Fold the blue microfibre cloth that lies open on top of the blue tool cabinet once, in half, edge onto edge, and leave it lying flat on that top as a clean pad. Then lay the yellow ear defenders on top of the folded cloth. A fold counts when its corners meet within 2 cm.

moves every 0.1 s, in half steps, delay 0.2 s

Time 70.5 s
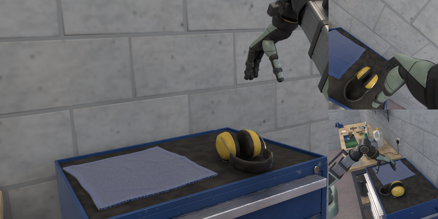C510 R568520463500600500456500590096t515488623i521606624m504606625r487607622e583485420

hold
R481508492t500503501i500497501m500496500r500496500
R454520481500498500500t500507501i500493501m500493500r500493500
R421532467500496500500t500510501i500490501m500490500r500490500
R398542457500494500500t500511500i500490500m500490500r500490500
R388550451500494500500t500510500i500491500m500489500r500490500
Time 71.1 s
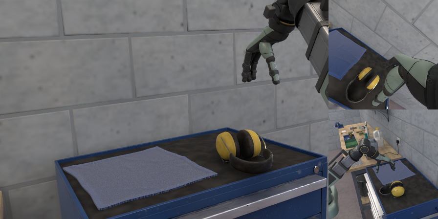C510 R564522461500600500455500589092t515493624i521600626m504601625r487601622e581486419

R383554450500494500500t500510500i500490500m500489500r500490500
R383558450500492500500t500510500i500490500m500489500r500489500
R383562450t500511500i500489500m500490500r500489500
R385566449501494502500t500511500i500489500m500490500r500489500
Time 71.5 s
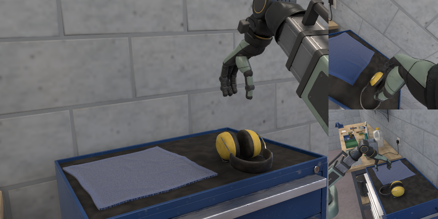C510 R544531453501600500452500588062t515508624i521585626m504585625r488586622e565495411

R388568451501494502500t500510500i500489500m500489500r500490500
R390572450t500509500i500495500m500495500r500495500
R392576452t500502500i500495500m500495500r500495500
R395580453t500503500m500497500
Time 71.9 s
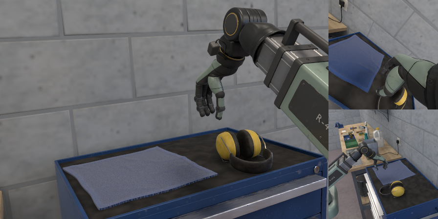C510 R528541446501600500450500586039t515519624i521573626m504573625r488574622e555502405

R397582455m500499500
R400584456t501509498i500495499m500498499
R404584459t500502500i500500499m500499500
R414580463i500501500
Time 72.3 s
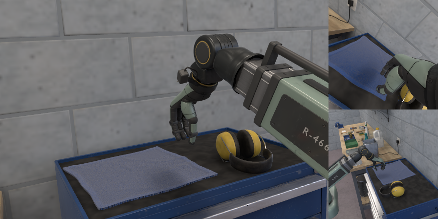C510 R509555437501600500449500586029t515525624i521568625m504570625r488570622e539515397

R427572467
R448552476
R470530487t500499500
hold
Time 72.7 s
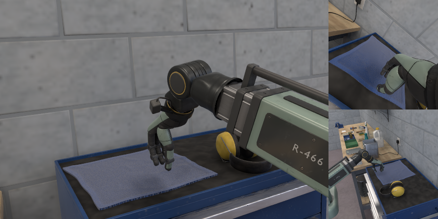C510 R496567432501600500449500586030t515525624i521569625m504569625r488570622e529524392

R496504499
hold
hold
R501502502
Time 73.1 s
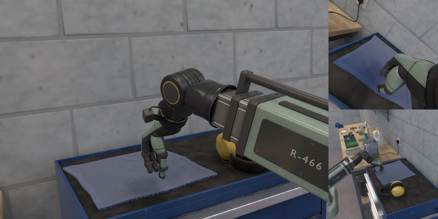C510 R494569431500600501449500586030t515524624i521569625m504569625r488570622e528526392

R499514504498500501500
R500528506
R500538506
R499544504
R501544502
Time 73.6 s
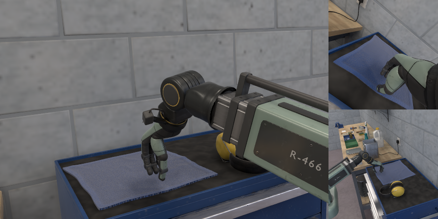C510 R494571431500600500449500586030t515524624i521569625m504569625r488570622e528527392

R501538502
R501528502
hold
R501512502
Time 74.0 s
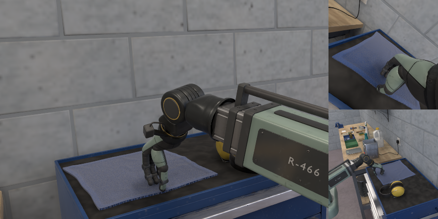C510 R494578431500600500449500586030t515524624i521569625m504569625r488570622e528532392

R501508502
R501506502
R501504502t500502500i500499500m500499500r500498500
Rt500503500m500500501r500495500
R499504504t501510498i500495499m500498500r500494500
R498504507t501516496i500492498m500496499
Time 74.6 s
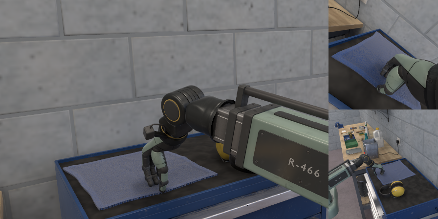C510 R494578432500600500449500586029t515524624i521569625m504569625r488569622e528533392

R496504509t501516496i500491498m500495499r500497500
R496504509r500498500
R496502509i500495499m500497500r500498500
R496504509t500504499i500495499m500497500r500497500
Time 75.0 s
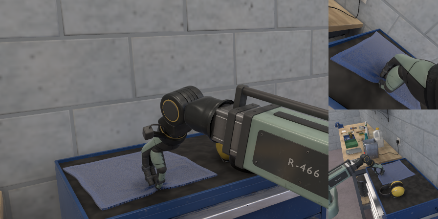C510 R493578432500600500449500586008t516540621i521561623m504564624r488563622e528533393

R496504509
R496504509t500505499i500496499m500498500r500498500
R496502509i500496499r500498500
R496504509t501506498i500495499m500499500r500498500
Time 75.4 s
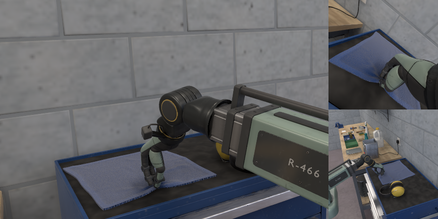C510 R492578434500600500449500586003t516541621i521558623m504560623r488560622e527533394

R496504509m500499500r500498500
hold
Rt500507498i499495499m500499500
Rr500499500
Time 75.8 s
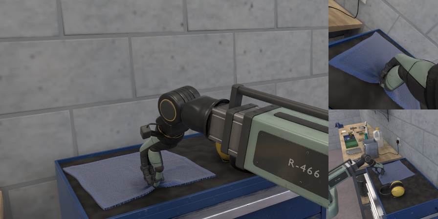C510 R492578434500600500449500586002t516541621i521557623m504559623r488558622e526533395

Rm500498501
Rt501508497i500494498m500498500r500499500
Rt501509497r500499500
Rr500499500
Rm500498500r500499500
R495494512
R487478528
R474462550r500499500
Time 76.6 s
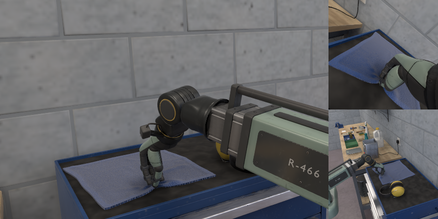C510 R492578435500600500449500586001t516541622i521557624m504557624r488555622e526533396

R463448570500502500500t500509497i499493498m500498499
R451452587
R442468602500502500500
R438488609t501510496i500492497m500497499r500499500
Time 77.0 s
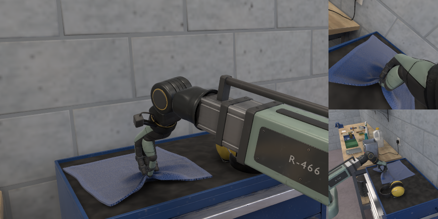C510 R487572443500600500449500586001t516541622i521557624m504557624r488555622e522529401

R435502614
R435510616
R435512616
R437512614
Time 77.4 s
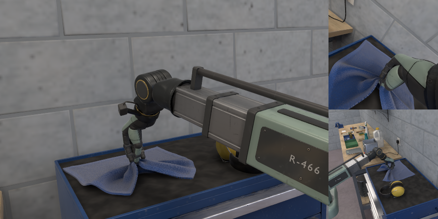C510 R477570460500600499450501586000t516541622i521557624m504556624r488554622e512525417

R438510611
R445508599
R454508584
R468506560
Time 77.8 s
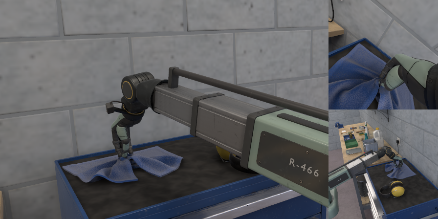C510 R467572478500600499450501586000t516541622i521557624m504556624r488554622e501526435

R480502534
R491500515
hold
hold
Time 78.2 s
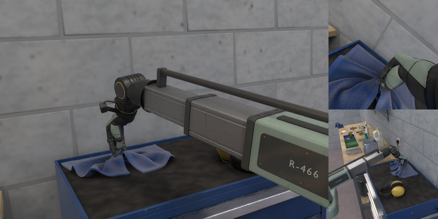C510 R462573487500600499450501586000t516541622i521557624m504556624r488554622e495526446

hold
R509486487
R519472470
R530458449
R538452434
R544454424
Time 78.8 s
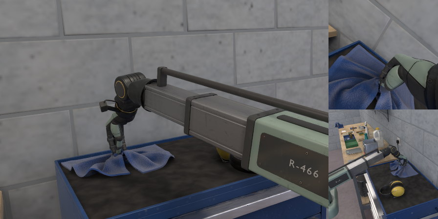C510 R463572486500600500450500586000t516541622i521557624m504556624r488554622e495525445

R547458419
R548468415
R548474415
R544482424
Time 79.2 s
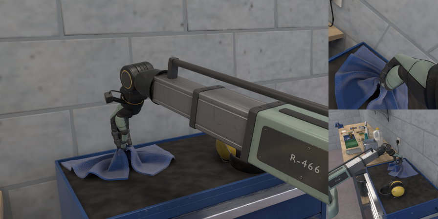C510 R469564474500600500450500586000t516541622i521557624m504556624r488554622e502520434

R535486437
R522490459
hold
hold
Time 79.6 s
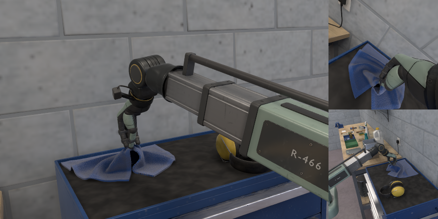C510 R476561462500600500450500587000t516541622i521557624m504556624r488554622e509517421

R502498499
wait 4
R503498503
hold
hold
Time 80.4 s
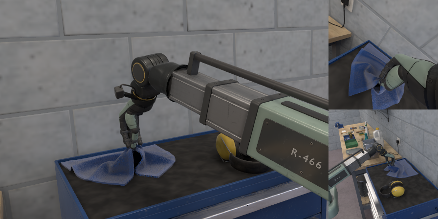C510 R477560459500600500450500586000t516541622i521557624m504556624r488554622e510517419

hold
hold
R511496480
R521492461
R534490441
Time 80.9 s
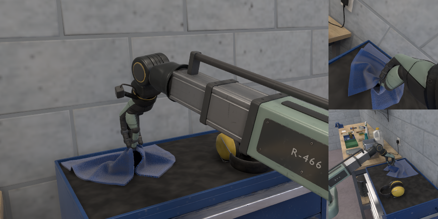C510 R478560459500600500450500586000t516541622i521557624m504556624r488554622e511517419

R538488432
R538490434
R533490444
R523494463
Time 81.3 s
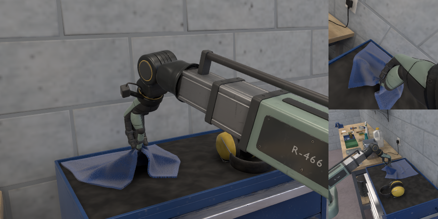C510 R483559450500600500450500586000t516541622i521557624m504556624r488554622e515516412

R513496480
hold
hold
hold
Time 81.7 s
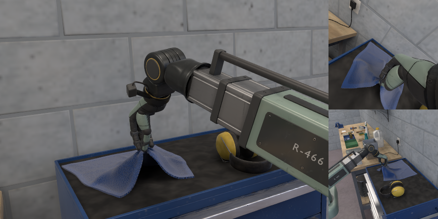C510 R486558444500600500450500586000t516541622i521557624m504556624r488554622e519516405

hold
R489490520
R477478539500502500500
R463468564500504500500
R452464579
R447468590500504500500
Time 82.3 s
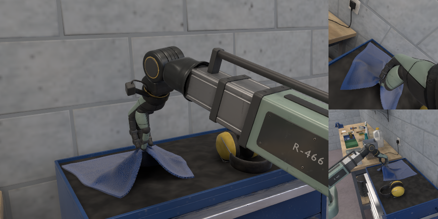C510 R485557446500600500450500587000t516541622i521557624m504556624r488554622e518515407

R445474597
R446486603
R447498605
R448518603
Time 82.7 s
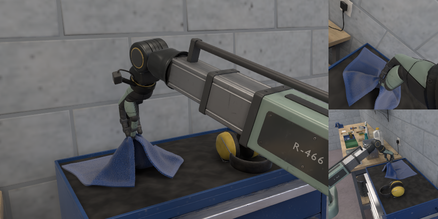C510 R477552459500600500452501588000t516541622i521557624m504556624r488554622e509509419

R451534598
R455554588
R459568581
R465578571
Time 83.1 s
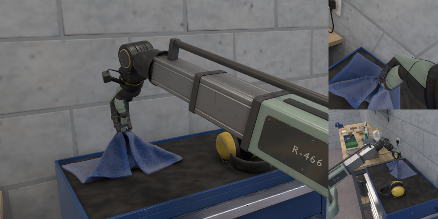C510 R468553475500600499452501588000t516541622i521557624m504556624r488554622e500510435

R469582562
R475576548
R481564536
R489542521
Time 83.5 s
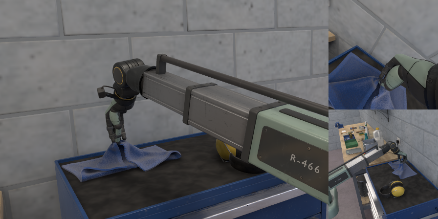C510 R462565487500600499452501588000t516541622i521557624m504556624r488554622e494519446

R495522512
hold
hold
hold
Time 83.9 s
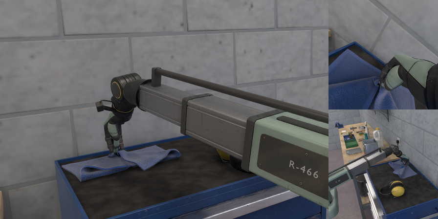C510 R459573492500600500452500588000t516541622i521557624m504556624r488554622e491526450

R500506500
R498512499
R498512499t500504499i500496499m500501500r500503500
Rt499494501i500504500m500506501r500509500
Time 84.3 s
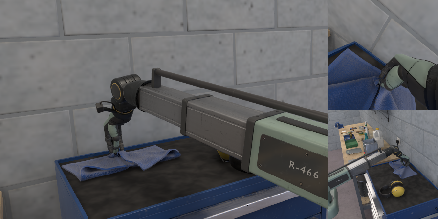C510 R459574492500600500452500588000t516541622i521557624m504556624r488554622e491527450

Rt499487502i500509501m500509501r500512500
Rt499486502i500510501m500508501r500510500
Rt500487502i500506501
Rt500491501
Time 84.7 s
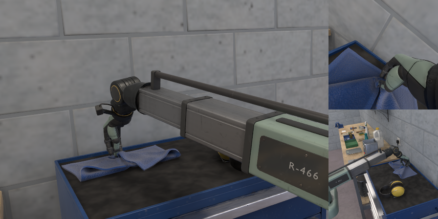C510 R459575492500600500452500588014t515534623i521563625m504563625r488564622e491528450

hold
hold
hold
R502498501t500499500
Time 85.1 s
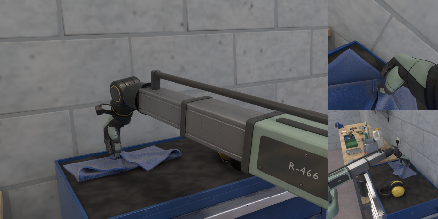C510 R459575492500600500452500588028t515524625i521567626m504566625r488567622e491528450

R502492501t500501500
R502484499t500498500i500502500m500503500r500503500
R502468493t500496500i500504500m500505500r500505500
R504456484500498500500t500497500i500504500
R505460480500488500500t501500500
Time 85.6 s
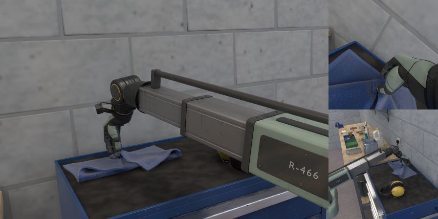C510 R459574492500600500452500588030t515523624i521568626m504568625r488569622e491527450

R505472480500476500500t500501500
R506486482500464500500
R507494480500456500500
R508498477501452502500
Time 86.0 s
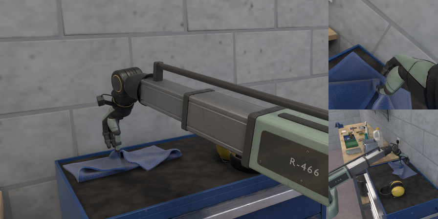C510 R460568488500600500443500582034t515522624i521571626m504571625r488572622e494522448

R509500473501450502500
R509502471501450502500
R508504467500450500500
R508504467500450500500
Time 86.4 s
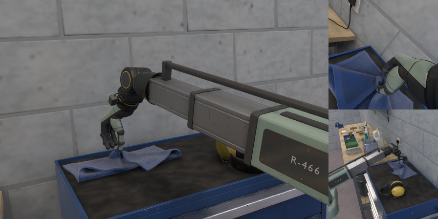C510 R461568484500600500425500567034t515522624i521571626m504571625r488572622e498522449

R510504466498450501500
R510504468498452501500
R508504469498454501500
R507504473500460500500
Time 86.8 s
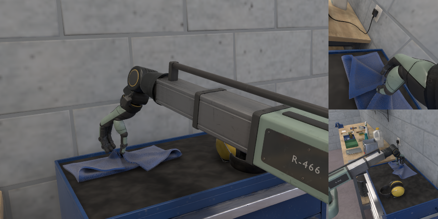C510 R462569478500600500409500540034t515522624i521571626m504571625r488572622e503523450

R507502478500468500500
R505502486500478500500
hold
hold
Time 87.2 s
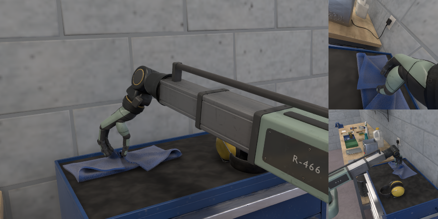C510 R463570475500600501403500523034t515522624i521571626m504571625r488572622e504524451

hold
hold
R505514488498502501500
R507528478
R507540478
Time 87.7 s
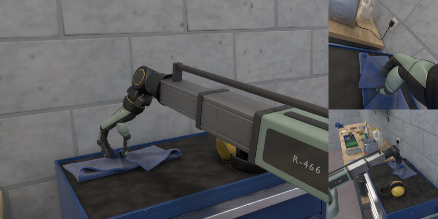C510 R463570474500600500402500520034t515522624i521571626m504571625r488572622e505524452

R505538486
R503528495
Rt500502500i500497500m500498500r500498500
R498506501t500505499i500497499r500495500
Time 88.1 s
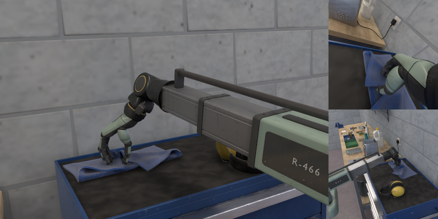C510 R464575471500600500402500520034t515522624i521571626m504571625r488572622e506528449

R496504501t501511498i500493499m500497500r500493500
R494504502t502517496i500490498m500496499
R492504502t501515496m500496499
R492504502t501511497i500492498m500496499r500497500
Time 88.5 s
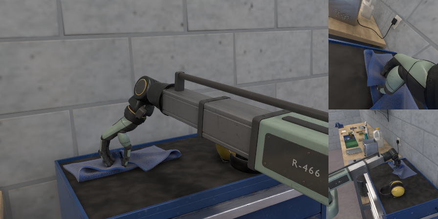C510 R463577471499600500402499521023t515529623i521567625m504568625r488566622e505530449

R493502504m500497500r500497500
R493502504t501506499i499494499r500497500
R490502503m500498500r500497500
R490502503t501507498i500494499m500498500
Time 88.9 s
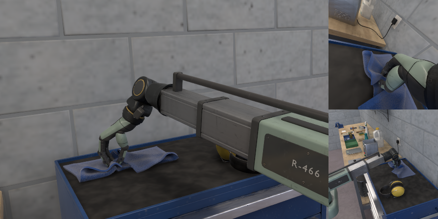C510 R462577471499600500402499521009t516538621i521561624m504563623r488563621e505530449

R490502503t501508497i500494498m500497500r500498500
R490502503i500494498r500498500
R490502503t501509497
hold
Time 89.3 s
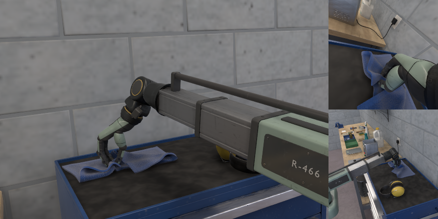C510 R461577471500600500402500521007t516538622i521560624m504561624r488560621e503530449

Ri500494499m500498500r500499500
Ri500493498
Rt501510497r500499500
Rm500498500r500499500
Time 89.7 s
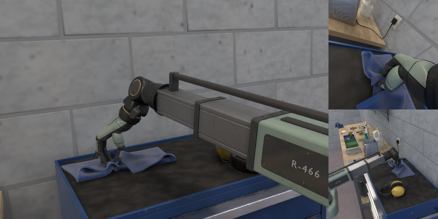C510 R460577472500600500402500521006t516538622i521559624m504560624r488558621e502530450

hold
Ri499493498m500497499r500499500
Rt501511497
Rt500509497i499494498m500498499
R502504501t500502499i500498499m500501500r500503500
R506504500t499494501i500504500m500504501r500507500
R510504499t499490502i500507501m500507501r500509500
R512504499t499491502i500506501m500505501
R512504499t500489501i500509501m501508501r500508500
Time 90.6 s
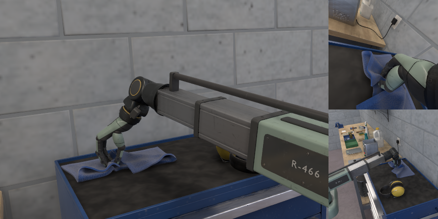C510 R460577471499600500402500521011t515535623i521561624m504561624r488561621e502530450

R514504498t500493501i501507501m501506502r500505500
R514504498t500491500i501509500m501508501r500508500
R512504499t500492500i500509501m500508501r500507500
R510502499499498498500t500493500
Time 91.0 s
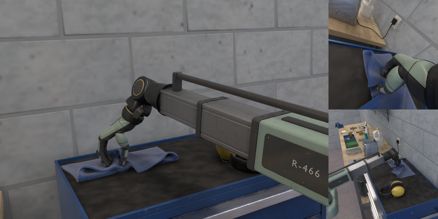C510 R462577471499600500402499521029t515524625i521568625m504569625r488570621e504530449

R506494500i500505501
R502484501t500501500i500502500
R501472502499500498500t501510499i500496499m500498500r500496500
R501464502t501517497i500491498m500495499r500492500
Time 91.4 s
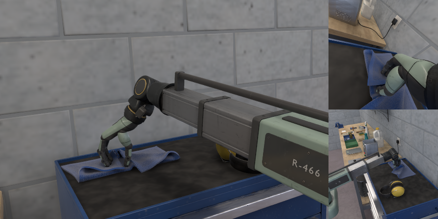C510 R464576471500600500402500520041t515518624i521574626m504575625r488576621e506530449

R502466501t501518496i500489498m500494499
R502476499t499495501i500502501m500499500r500501500
Rr500503500
hold
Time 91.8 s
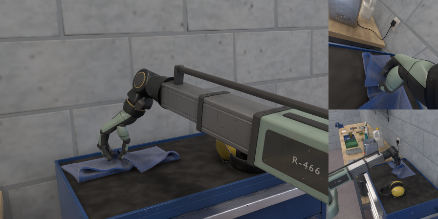C510 R464571471500600500402500520017t516535622i521565624m504570625r488568621e505526449

hold
R501498502
R501500502
R498510501
R494522500
R494528500
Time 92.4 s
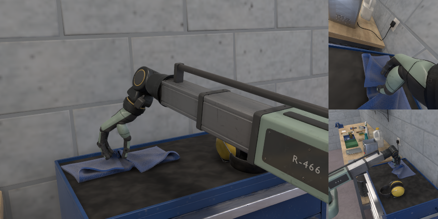C510 R464570471500600500402500520033t515523624i521572626m504571625r488572621e505524449

R496526499
R500518500
Rt500502500i500498500m500499500r500499500
R498502501t501503500m499500500r500496500
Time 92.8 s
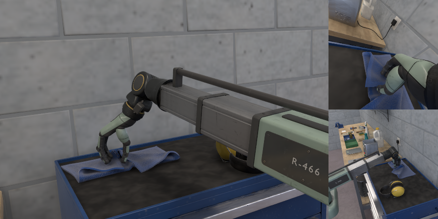C510 R463574471500600500402500520034t515523624i521572626m504571625r488572621e505527449

R494500502t501509498i500495499m500498500r500494500
R492500502t501515496i500491498m500496499r500495500
R492500502t501516496i500490498m500495499r500497500
R492500502m500496499r500498500
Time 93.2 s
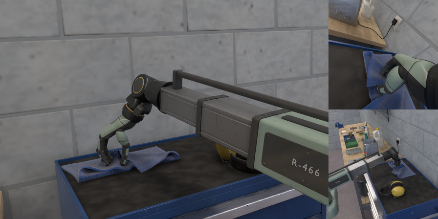C510 R463575471500600500402500520028t515527624i521569625m504570625r488568621e504528449

R492498502t501507499i500495499m500496500r500497500
R491498504i500496499m500497500r500497500
R491498504t500505499i500495499m500497500r500496500
R490500503i499494499m500497500
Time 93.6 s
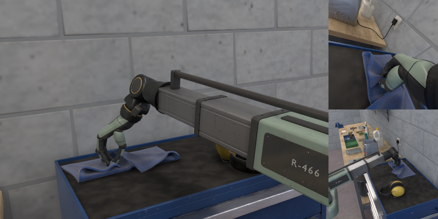C510 R461575471500600500402500520006t516541621i521560624m504564624r488563621e503528449

R492500502t500506498m500497499r500497500
R492500502i499493498m500497499r500497500
R493498504t501507498i500493498
hold
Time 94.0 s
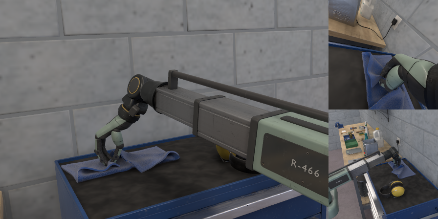C510 R460576471500600500402500520004t516542621i521560624m504561624r488560621e502528449

Rm500498500r500499500
Rt501508497i500492498
R500500500r500499500
Rm500498499r500499500
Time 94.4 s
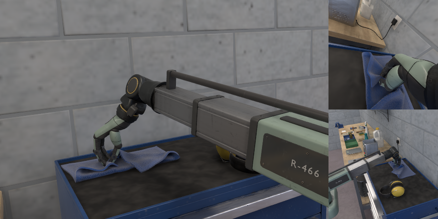C510 R458575472500600500402500520002t516542622i521559625m504559624r488557621e501528450

Rt500509497i499492497m500497499r500499500
hold
Rr500499500
R499488502500502500500i500491497
R493470504500506500500
R483450507500512500500
R473436509500518500500
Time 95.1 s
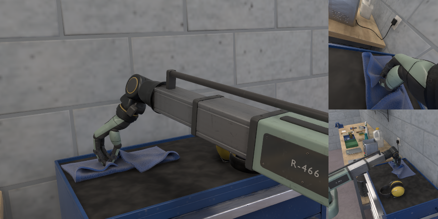C510 R458574472500600500402500521002t516542622i521559625m504559624r488556621e500527450

R464434514501524502500
R458448515501532502500
R453466517501538502500
R449484518500542500500
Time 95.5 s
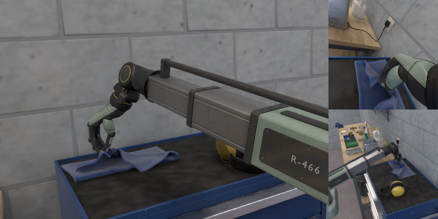C510 R454566473500600500405500531002t516542622i521559625m504559624r488556621e497521449

R443500519502544499500t501509497
R441514520502546499500
R441530520502546499500r500499500
R443544519501544502500m501497499
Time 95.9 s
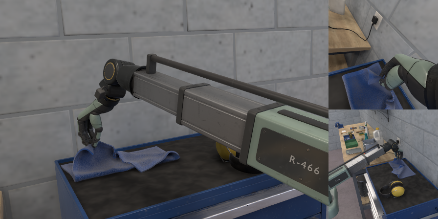C510 R445563476500600500414500552002t516542622i521559625m504559624r488556621e489518447

R449550518501540502500t501509496
R457548516501534502500
R468538513500524500500m500497499
R481522507
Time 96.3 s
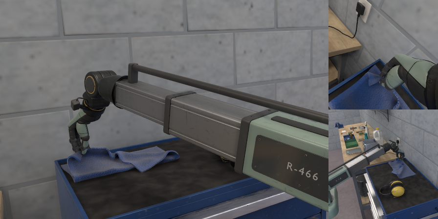C510 R436570479500600500429500571002t515542622i521559625m504559624r488555621e477523445

Ri499491497
hold
hold
hold
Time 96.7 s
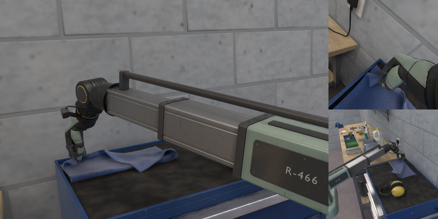C510 R433574480500600500435500576002t515542622i521559625m504559624r488555621e472527444

hold
R501502502t502509497
Rt501504499i500495498m500499500r500503500
Rt501493502i500502500m500504501r500508501
Rt500486502i500507500m500507501r500510500
R502498499t500486502i500507501m500507501r500509500
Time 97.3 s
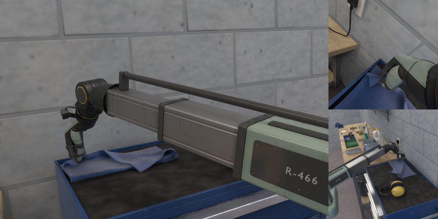C510 R433574480500600500435500576003t515542622i521559625m504559625r488556621e472527444

Rm500504500
Ri500502500
Rt500499500
hold
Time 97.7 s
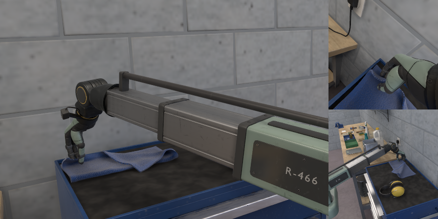C510 R433574480500600500435500576024t515527624i521566626m504566625r488567622e472527444

hold
R501496502
R501490502
R502482501t500498500i500502500m500502500r500502500
R508468498
R515456496500502500500i500501500
R523458494500510500500
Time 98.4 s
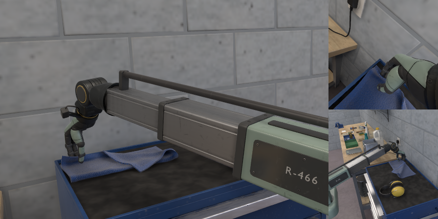C510 R433573480500600500435500576025t515527624i521567625m504567625r488568622e472526444

R529466492500522500500
R531480492500534500500
R532490489500542500500
R536496488502546499500
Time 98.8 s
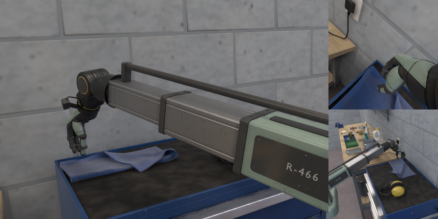C510 R436567479500600500440500580028t515525624i521568625m504568625r488569622e474521441

R542498487502548499500
R548500485500548500500
R550500485500550500500
R552500484500550500500
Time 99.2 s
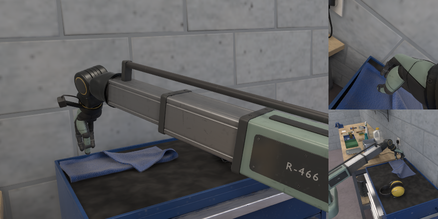C510 R441566477500600500459500591028t515525624i521568625m504568625r488569622e474520437

R552500484500550500500
R550500485500548500500
R550500485499548498500
R550500485499550498500
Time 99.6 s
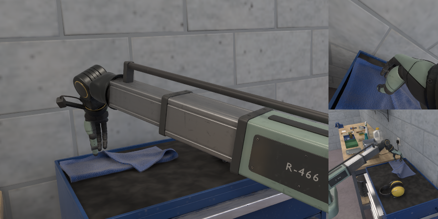C510 R449567474500600500486500599028t515525624i521568625m504568625r488569622e476521431

R552500484499550498500
R552502484500550500500
R552502484500548500500
R550502485500548500500
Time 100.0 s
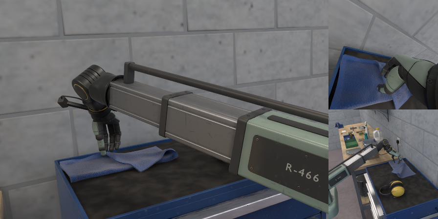C510 R457567472500600500513500599028t515525624i521568625m504568625r488569622e476521428

R550500485499550498500
R550500485499550498500
R550500485499550498500
R550500485499548498500
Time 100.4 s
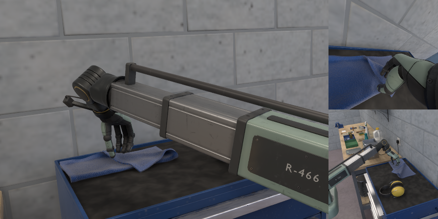C510 R465567469500600500540500592028t515525624i521568625m504568625r488569622e477522426

R550500485500548500500
R548500485500546500500
R546502486500544500500
R540502487499540498500
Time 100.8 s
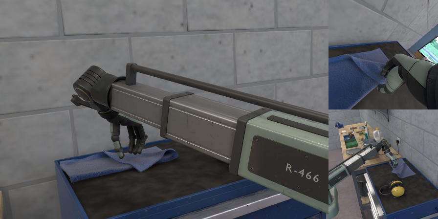C510 R473567466500600500563500578028t515525624i521568625m504568625r488569622e477522427

R535500491499532498500
R523500494499522498500
hold
hold
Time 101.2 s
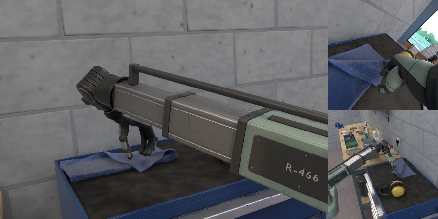C510 R480568464500600500579499561028t515525624i521568625m504568625r488569622e479522428

hold
R501498502
hold
R501504504
R501518510499498502500
R501532512
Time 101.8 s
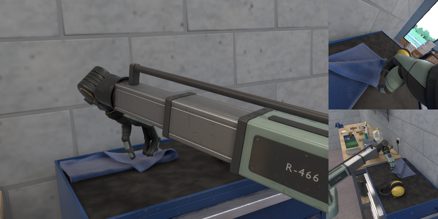C510 R481568464501600500582499557028t515525624i521568625m504568625r488569622e479522429

R501542510
R502544506
R501544502
R502536501
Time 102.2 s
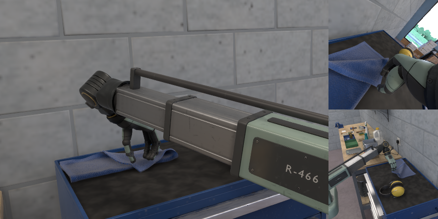C510 R481572465500600500582500558028t515525624i521568625m504568625r488569622e479525430

R502526499
R502514499
R500508500
R501506502t500501500r500497500
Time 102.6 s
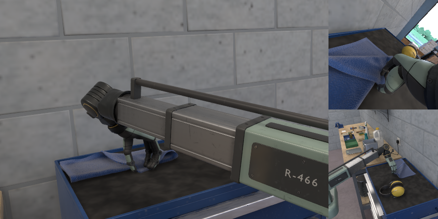C510 R481578465500600500581500558027t515525624i521568625m504568625r488569622e480531430

R503504503t501507499i500498500m500499500r500494500
R505504505t501513497i500494499m500498500r500495500
R505504505t502517495i499492498m500496499
R505502505t501513496i499492498r500498500
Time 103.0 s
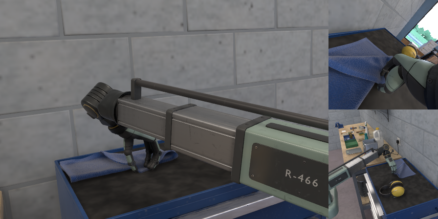C510 R482578466500600500581500558019t515532623i521565625m504566624r488564622e480531430

R505502505m500497500r500498500
R507502504r500498500
R508504506t500504499i500495499m500498500r500498500
R508504506
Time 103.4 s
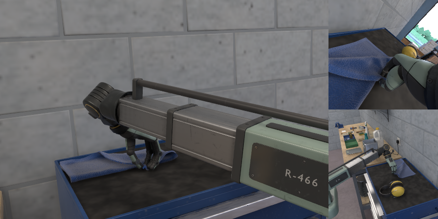C510 R482578466500600500581500558004t516542620i520560623m504562623r488562622e480531430

R508502506t501505499m500499500r500498500
R508502506i500495499
R508504508t501506498m500499500r500498500
Rt501507498
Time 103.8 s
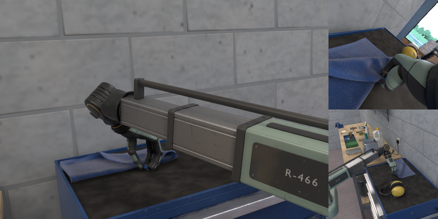C510 R483578467500600500581500558003t516541621i520559623m504560623r488560622e481531431

R505504505
Ri500495499
R503504503m500499501r500499500
hold
Rt501508497i500494498m500498500r500499500
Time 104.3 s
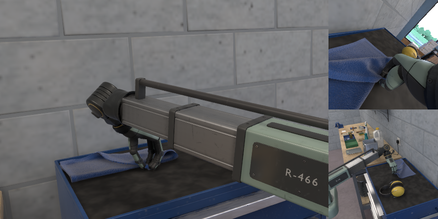C510 R484578467500600500581500558002t516541622i521558624m504559624r488558622e482531431

Rt501509497r500499500
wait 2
R503484510500496500500r500499500
R505464519500490500500
R507440533500486500500
R507424544500480500500i499493498m500498499
R510430555500472500500
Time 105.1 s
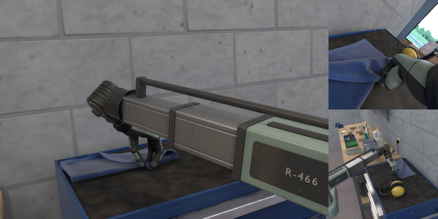C510 R484576468500600500580500559002t516542622i521558624m504559624r488556622e483529432

R512444563500466500500
R514462575500460500500t501509497
R513472581500456500500
R517482587501452502500m500497500
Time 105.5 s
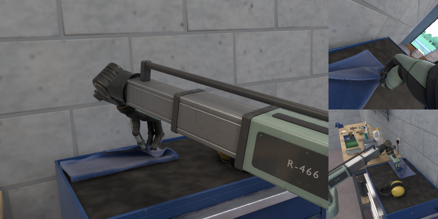C510 R486566476500600500572500570002t516542622i520558624m504559624r488556622e486520437

R517488587501452502500r500499500
R516504585501454502500i500492497m500497499
R516520583502458499500t500510497
R514542577502462499500
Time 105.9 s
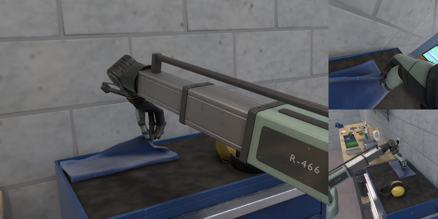C510 R488562489500600499552501586001t516542622i520559625m504558624r488556622e493517445

R512556569502466499500i500491497
R511558557501472502500m500497499r500499500
R507550544501478502500
R507534527t500510496
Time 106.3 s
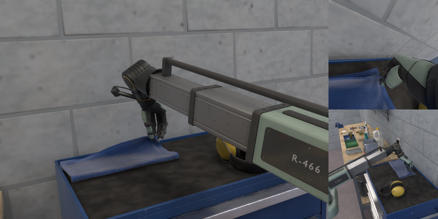C510 R490569503500600499529500596001t517543622i521559625m504558624r488555622e500523457

Ri499490497m500496499
R502506506
Rr500499500
Rt500511496i500489497
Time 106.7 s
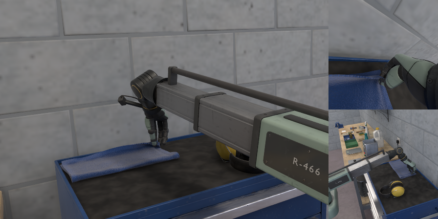C510 R491574507500600499522501598001t517543622i521559625m504557625r488554622e502527459

hold
Ri500490497
Rt499504498i499495498m501501500r499504500
Rt498493500i499503499m500506500r499510500
Rt498486502i500508500m500509501r500512500
Rt498486502i500508500m500508501r500509500
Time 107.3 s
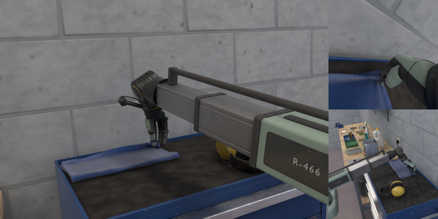C510 R491574508500600500522500598001t517542623i521558626m504557625r488554622e502527459

hold
Rt500497500r500502500
hold
hold
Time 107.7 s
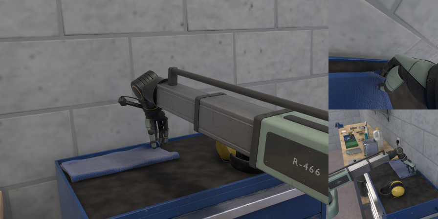C510 R491574508500600500522501598024t515527625i521566625m504566626r487566622e502527459

hold
R500496500
R500492500
R500482500t500498500i500501500m500502499r500502500
R502464501t500495500i500505500m500505499r500505500
R502442501t500491500i500508500m500508500r500508500
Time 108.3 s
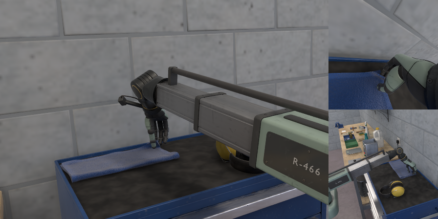C510 R491574508500600500522501598024t515527624i521567625m504567626r487567622e502527459

R504414501t500489500i500510500m500510500r500510500
R512400497500502500500t500489500i500511500m500511500r500511500
R528412488500512500500t500489500i500511500m500511500r500511500
R549434481499524502500t500489500i500511500m500511500r500511500
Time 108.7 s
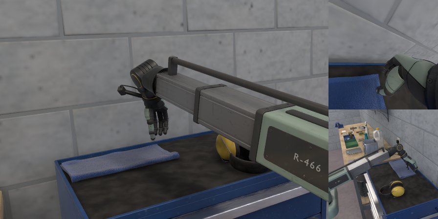C510 R491562507500600500522500597048t515515624i521578625m504578625r487579622e503517460

R570460473497536503500t500489500i500511500m500511500r500511500
R584476467495544503500t500489500i500511500m500511500r500511500
R594486463495548503500t500489500i500510500m500510500r500510500
R598490462495550503500t500489499i500509500m500510500r500510500
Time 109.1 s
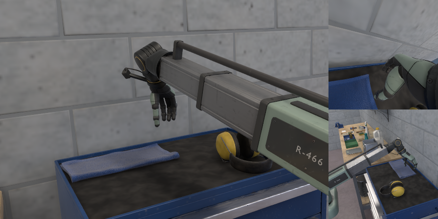C510 R499554504498600499535502594073t515503625i521591625m504591625r487592622e506510458

R598492462495552503500t500490498i500507499m500510500r500508500
R598492462495552503500i500506499r500507500
R598490462495552503500
R597492460495550503500
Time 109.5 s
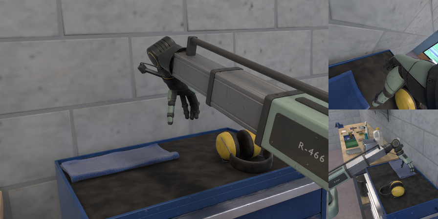C510 R514552498495600497559505580096t515490623i521603625m504604625r487604622e514508455

R599492461495550503500
R599492461495550503500
R599490461495550503500
R598490462495550503500
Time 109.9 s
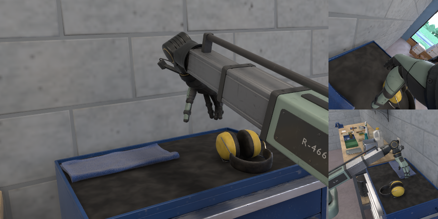C510 R532551491491600496581510557096t515488623i521606624m504606625r487607622e527506453

R594492463497550503500
R588494464496546501500
R577494469496540501500
R562494475496532501500
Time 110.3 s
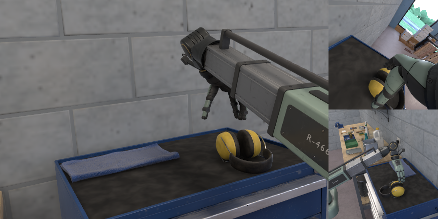C510 R545550485488599497593512536096t515488623i521606624m504606625r487607622e535505452

R539496484
R519498493498510501500
hold
hold
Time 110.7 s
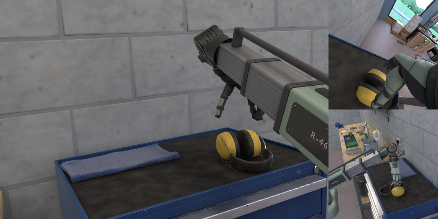C510 R555549481487599498597514519096t515488623i521606624m504606625r487607622e543504452

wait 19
Ri500501500
Rt500495498i500506497m500503498r500501499
Rt499487494i500515492m500511494r500507496
Rt499481489i500518488m500515490r501513492
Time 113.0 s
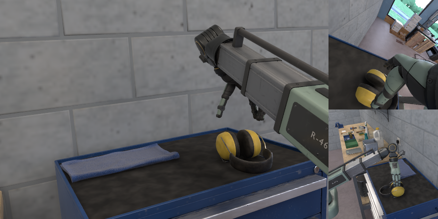C510 R555549481487599497597514519096t515488623i521606624m504606625r487607622e543504452

Rt500482488i500518487m500520486r501515489
Rt500489490i500512489m500514489r500515488
Rt500495494i500506493r500510491
Rt501498497r500507494
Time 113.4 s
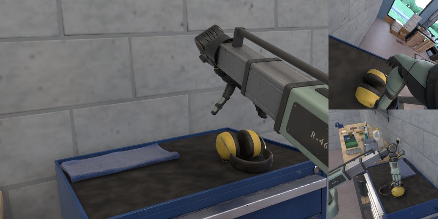C510 R555549481487599497597514519096t514469613i521623614m504622615r488619614e543504452

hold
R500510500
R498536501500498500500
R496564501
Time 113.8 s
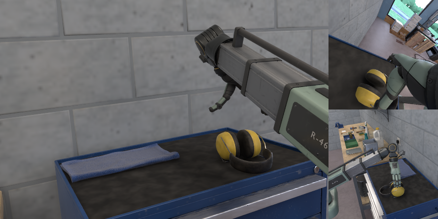C510 R555549481487599497597514519096t515464607i521629607m504630608r488630604e543504452

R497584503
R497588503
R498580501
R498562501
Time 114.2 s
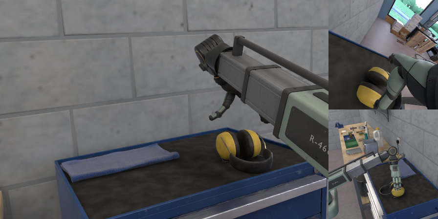C510 R554557481487599497597514520096t515463607i521629607m504630608r488631604e543511451

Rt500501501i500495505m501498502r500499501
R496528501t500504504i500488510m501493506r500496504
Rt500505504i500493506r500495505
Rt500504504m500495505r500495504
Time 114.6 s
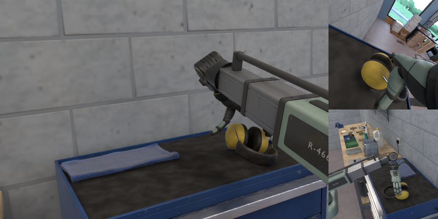C510 R555567481489599498597512520096t515464607i521637601m503632608r488631604e542520451

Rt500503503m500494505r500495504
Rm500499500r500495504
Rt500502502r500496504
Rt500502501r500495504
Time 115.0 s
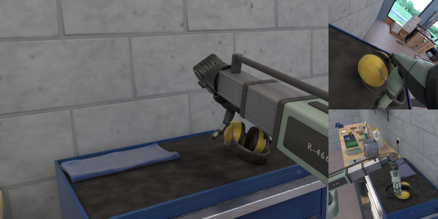C510 R555568481490599498598510520096t515469612i521637602m504628611r488624611e542521451

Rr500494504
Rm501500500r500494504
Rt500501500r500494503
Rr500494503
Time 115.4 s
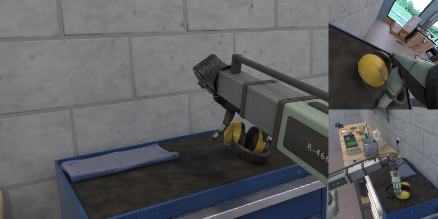C510 R555568481490599498598510520096t515471613i521637601m504629609r488617616e542521451

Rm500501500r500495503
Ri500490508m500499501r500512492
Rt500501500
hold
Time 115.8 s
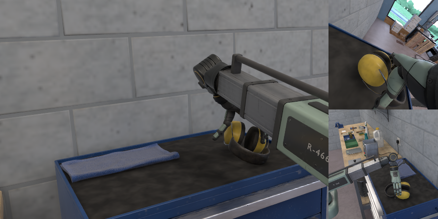C510 R554568481490599498598511520096t515472613i521637601m504629609r488610619e542521451

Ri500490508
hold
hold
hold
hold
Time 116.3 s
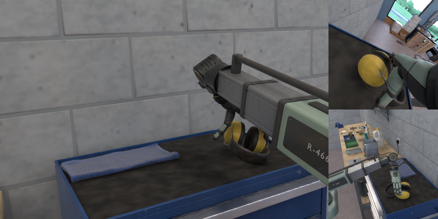C510 R555568481490599498598511520096t515473613i521637601m504628609r488624610e542521451

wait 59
R499502502
R499492502t500498499r500502499
R499474502t500494496i500492506m500501499r500504496
R499454502t500491494i500494505m500503499r500506495
R503430505t500493494m500503498r500505495
R512414513
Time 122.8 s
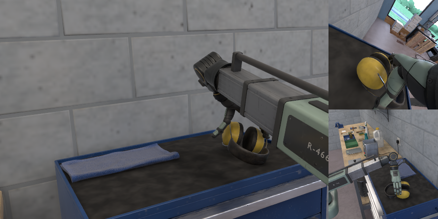C510 R554566482488599498597512520096t515469611i521632605m504627610r488627608e542519451

R527420532499500504500
R541436553498502507500
R549462561
R547478560497502505500
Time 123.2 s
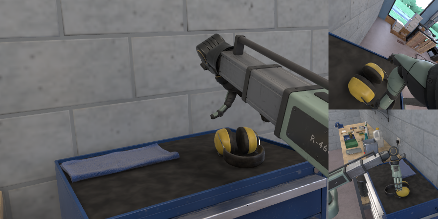C510 R557553486485599497597515519096t515464606i521630607m504630608r488631604e546507456

R533490541499502502500
R518496522
hold
hold
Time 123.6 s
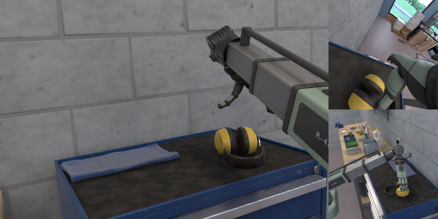C510 R563550493483599496597517518096t515464606i521630607m504630608r488631604e551504463

hold
R477508498501506498500
R455520493503512495500
R444542492503514495500
R450560492503512495500
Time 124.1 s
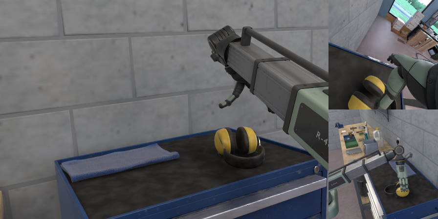C510 R563550493483599496597517517096t515464606i521630607m504630608r488631604e551504464

R470572496
R485576498
R494568500500502500500
R498556501
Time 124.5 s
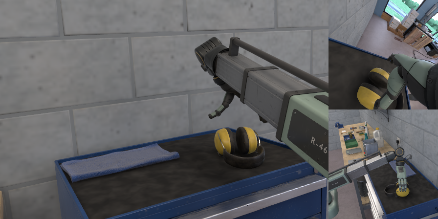C510 R555558492486599499598514511096t515464606i521630607m504630608r488631604e543511463

R500536500
hold
hold
R501502502t500501502i500498502m500498502r500498502
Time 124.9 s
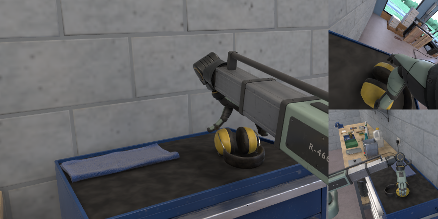C510 R554568492486599499599514510096t515464606i521630607m504630608r488631604e542520463

Rt500504505i500494505m500495505r500495505
hold
Rt500504503i500494504m500495504r500495504
Rt500503502i500495504m500494504r500494504
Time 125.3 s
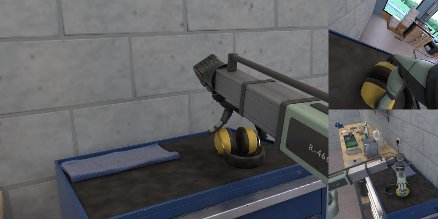C510 R555569492486599499598514510096t515467610i521626611m504627611r488628607e542520463

Rt500503502m500495504r500495504
Rt500503502i500496503m500495504r500495504
Rt500503502i500495504m500495504r500496503
Rt500503502i500495504m500495504r500495504
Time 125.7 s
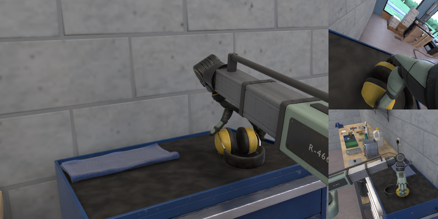C510 R555569492486599499598514510096t515470612i521621615m504621616r488622612e542520463

Rt500503502i500495504m500495504r500495503
Rt500504502i500493504m500494503r500495503
Rt500504502i500498500m500494503r500494503
R500500500t500501501m500494503
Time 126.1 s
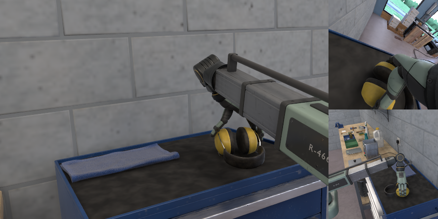C510 R555569492486599499598514510096t515474615i521615619m504615621r488616616e542520463

Rt499504502i500493503m500498501r500495503
Rt498514505i500487506m500494501r500499501
Rt499525507i500483506m500491501r500497501
Rt499527507i499482505m501490501r500495501
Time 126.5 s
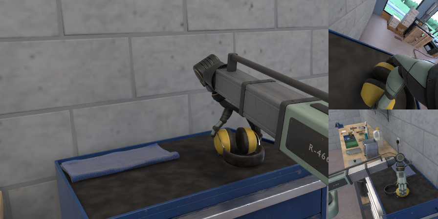C510 R555569492486599499599514510096t517476617i521613620m504612623r488611619e542520463

hold
Rr500496501
hold
hold
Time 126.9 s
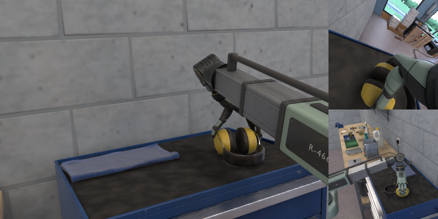C510 R555569492486599499599514510096t516477618i521611621m504611623r488611619e542520463

hold
R501480502
R498456501t497526506m501490501
R487428499
R472414497500498500500
R460428496500486500500
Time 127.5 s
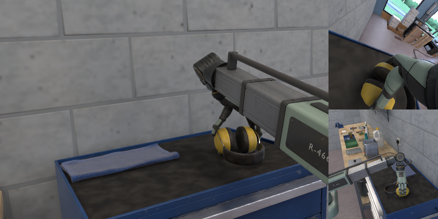C510 R554565492486599499598514510096t517478618i521611621m504612623r488611619e542516463

R450450497498474501500t496524506m501488502
R436474494498462501500
R426486493500456500500
R413492490500452500500
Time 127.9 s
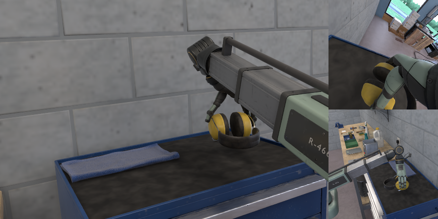C510 R549555492486599498598514516096t516478618i521611621m504612623r488611619e538509462

R406496490500450500500
R400498491500450500500
R400500491500450500500
R400500491500452500500
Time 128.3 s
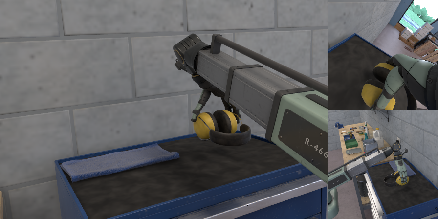C510 R536554490487599495591514540096t515478618i521611621m504612623r488611619e529507457

R400498489498452501500t499524506i500485505
R400498489498452501500
R400498491498450501500
R400498491501450502500
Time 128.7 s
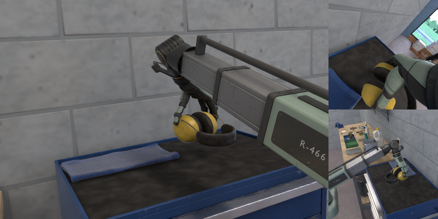C510 R520554488490599491576513563096t515478618i521611621m504612623r488611619e518508452

R400498489501452502500
R400498489500452500500
R398498490500452500500
R400498491500450500500
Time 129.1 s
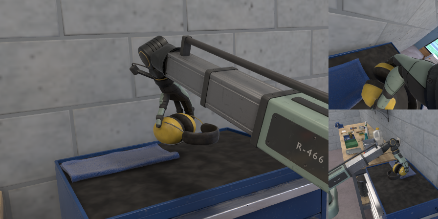C510 R504554487492599489556514582096t515478618i522612621m504612623r488611619e509507448

R400498489500450500500t500523506i498483505m500489502r501495502
R400498489499450502500
R400498489499452502500
R400498491498452501500r501494502
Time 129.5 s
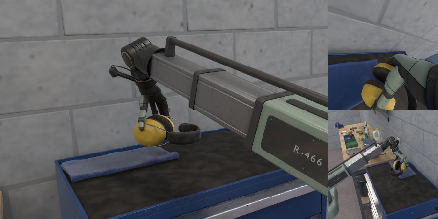C510 R488554485496599487532513594096t515478618i522612621m504611623r488611619e499507445

R400498491500452500500
R404498490500450500500
R411500490501452502500
R423506491501454502500
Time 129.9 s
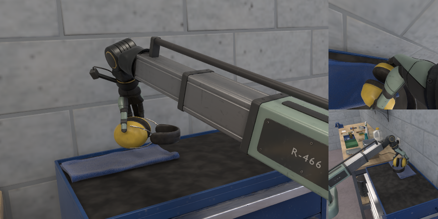C510 R472554483500599486506514599096t516478618i521612621m503611623r488610620e490507445

R436514494500460500500
R449536495500472500500t497523505
R460554496
R474562496
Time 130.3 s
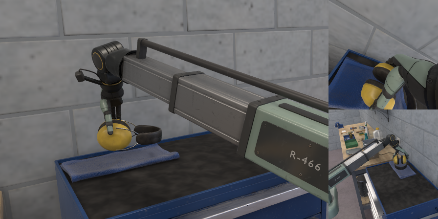C510 R458555482503599487480514597096t517478618i521612621m503611623r488610620e482508445

R487556499
R496536499
Rt496522506m501488502r501493502
hold
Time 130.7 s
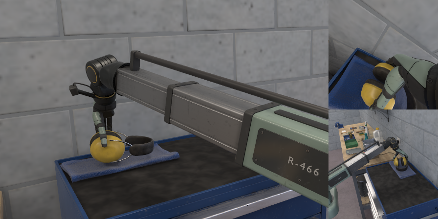C510 R453565481504599487473514595096t517478618i521612621m503611623r488611620e479516445

hold
R502500501t499519505i499488503m501492501r500496501
Rt500506502i500497501m500498500r500499500
Rt501500500i500501500m500501500r500501500
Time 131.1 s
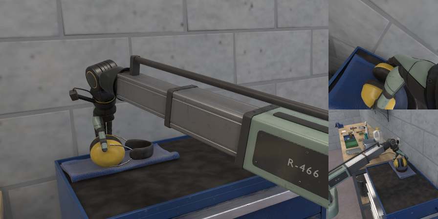C510 R453567481504599487474514595096t515477618i521611622m504611624r488610620e479518445

R501498502t499499499i500501500
Rt499499499i500500499m500500499r500500499
Rt499499499i500500499m500501499r500501499
Rt500497498i500503498m500503497r500503498
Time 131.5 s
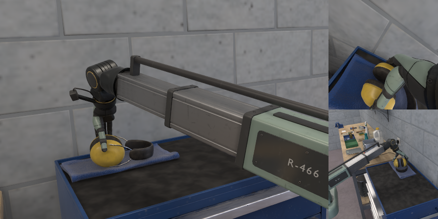C510 R453567481504599487474514595096t516476617i521614621m503613623r488612620e479518445

Rt503494495i500508495m500507495r500508495
Rt498493495i500509494m500509493r500508494
Rt499494494i500509492m501510492r500508494
Rt499494494i500509492m501510491r500508493
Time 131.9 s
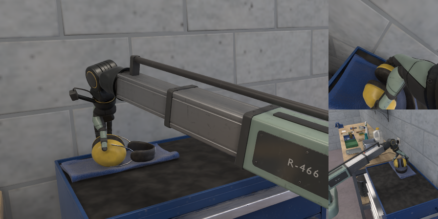C510 R453567481504599487474514595096t517470613i521619617m503618619r488617616e478518445

Rt500496495i500507493m500508493r500509493
Ri500504496r500508494
Rm500502499
hold
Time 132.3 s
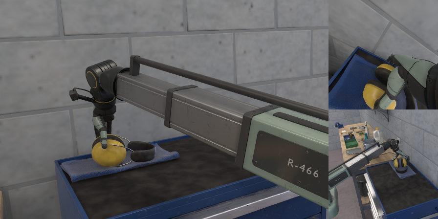C510 R453567481504599487474514595096t515464607i521628608m504629609r488626608e479518445

Rr500500499
hold
R502494499
R502488499
R502468499
R501446502
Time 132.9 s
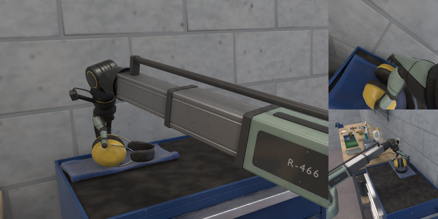C510 R453566481504599487474514595096t515464606i521629607m504631608r488631604e479517445

R501416502
R501392502
R502374501
R502364501
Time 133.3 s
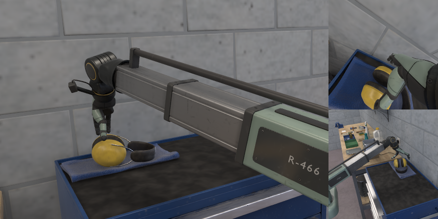C510 R453560481504599487474514595096t515464606i521629607m504631608r488631604e478512445

R502370501
R500386500
R500422500
hold
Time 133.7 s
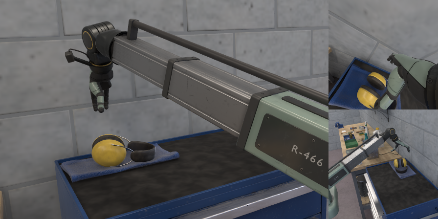C510 R453537481504599487474514595096t515464606i521630607m504631608r488631604e478490446

hold
R502494501
hold
hold
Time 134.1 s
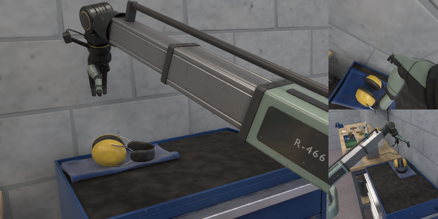C510 R453530481504599487474514595096t515464606i521630607m504631608r488631604e478485446

hold
hold
hold
hold
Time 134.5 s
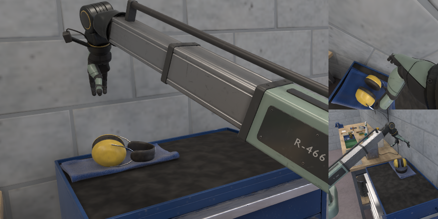C510 R453529481504599487474514595096t515464606i521630607m504631608r488631604e478485446

hold
hold
hold
hold
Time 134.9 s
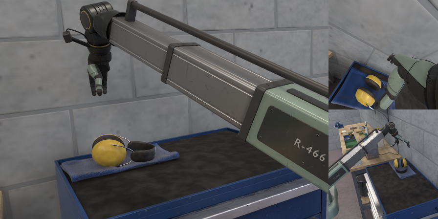C510 R453529481504599487474514595096t515464606i521630607m504631608r488631604e478485446

done
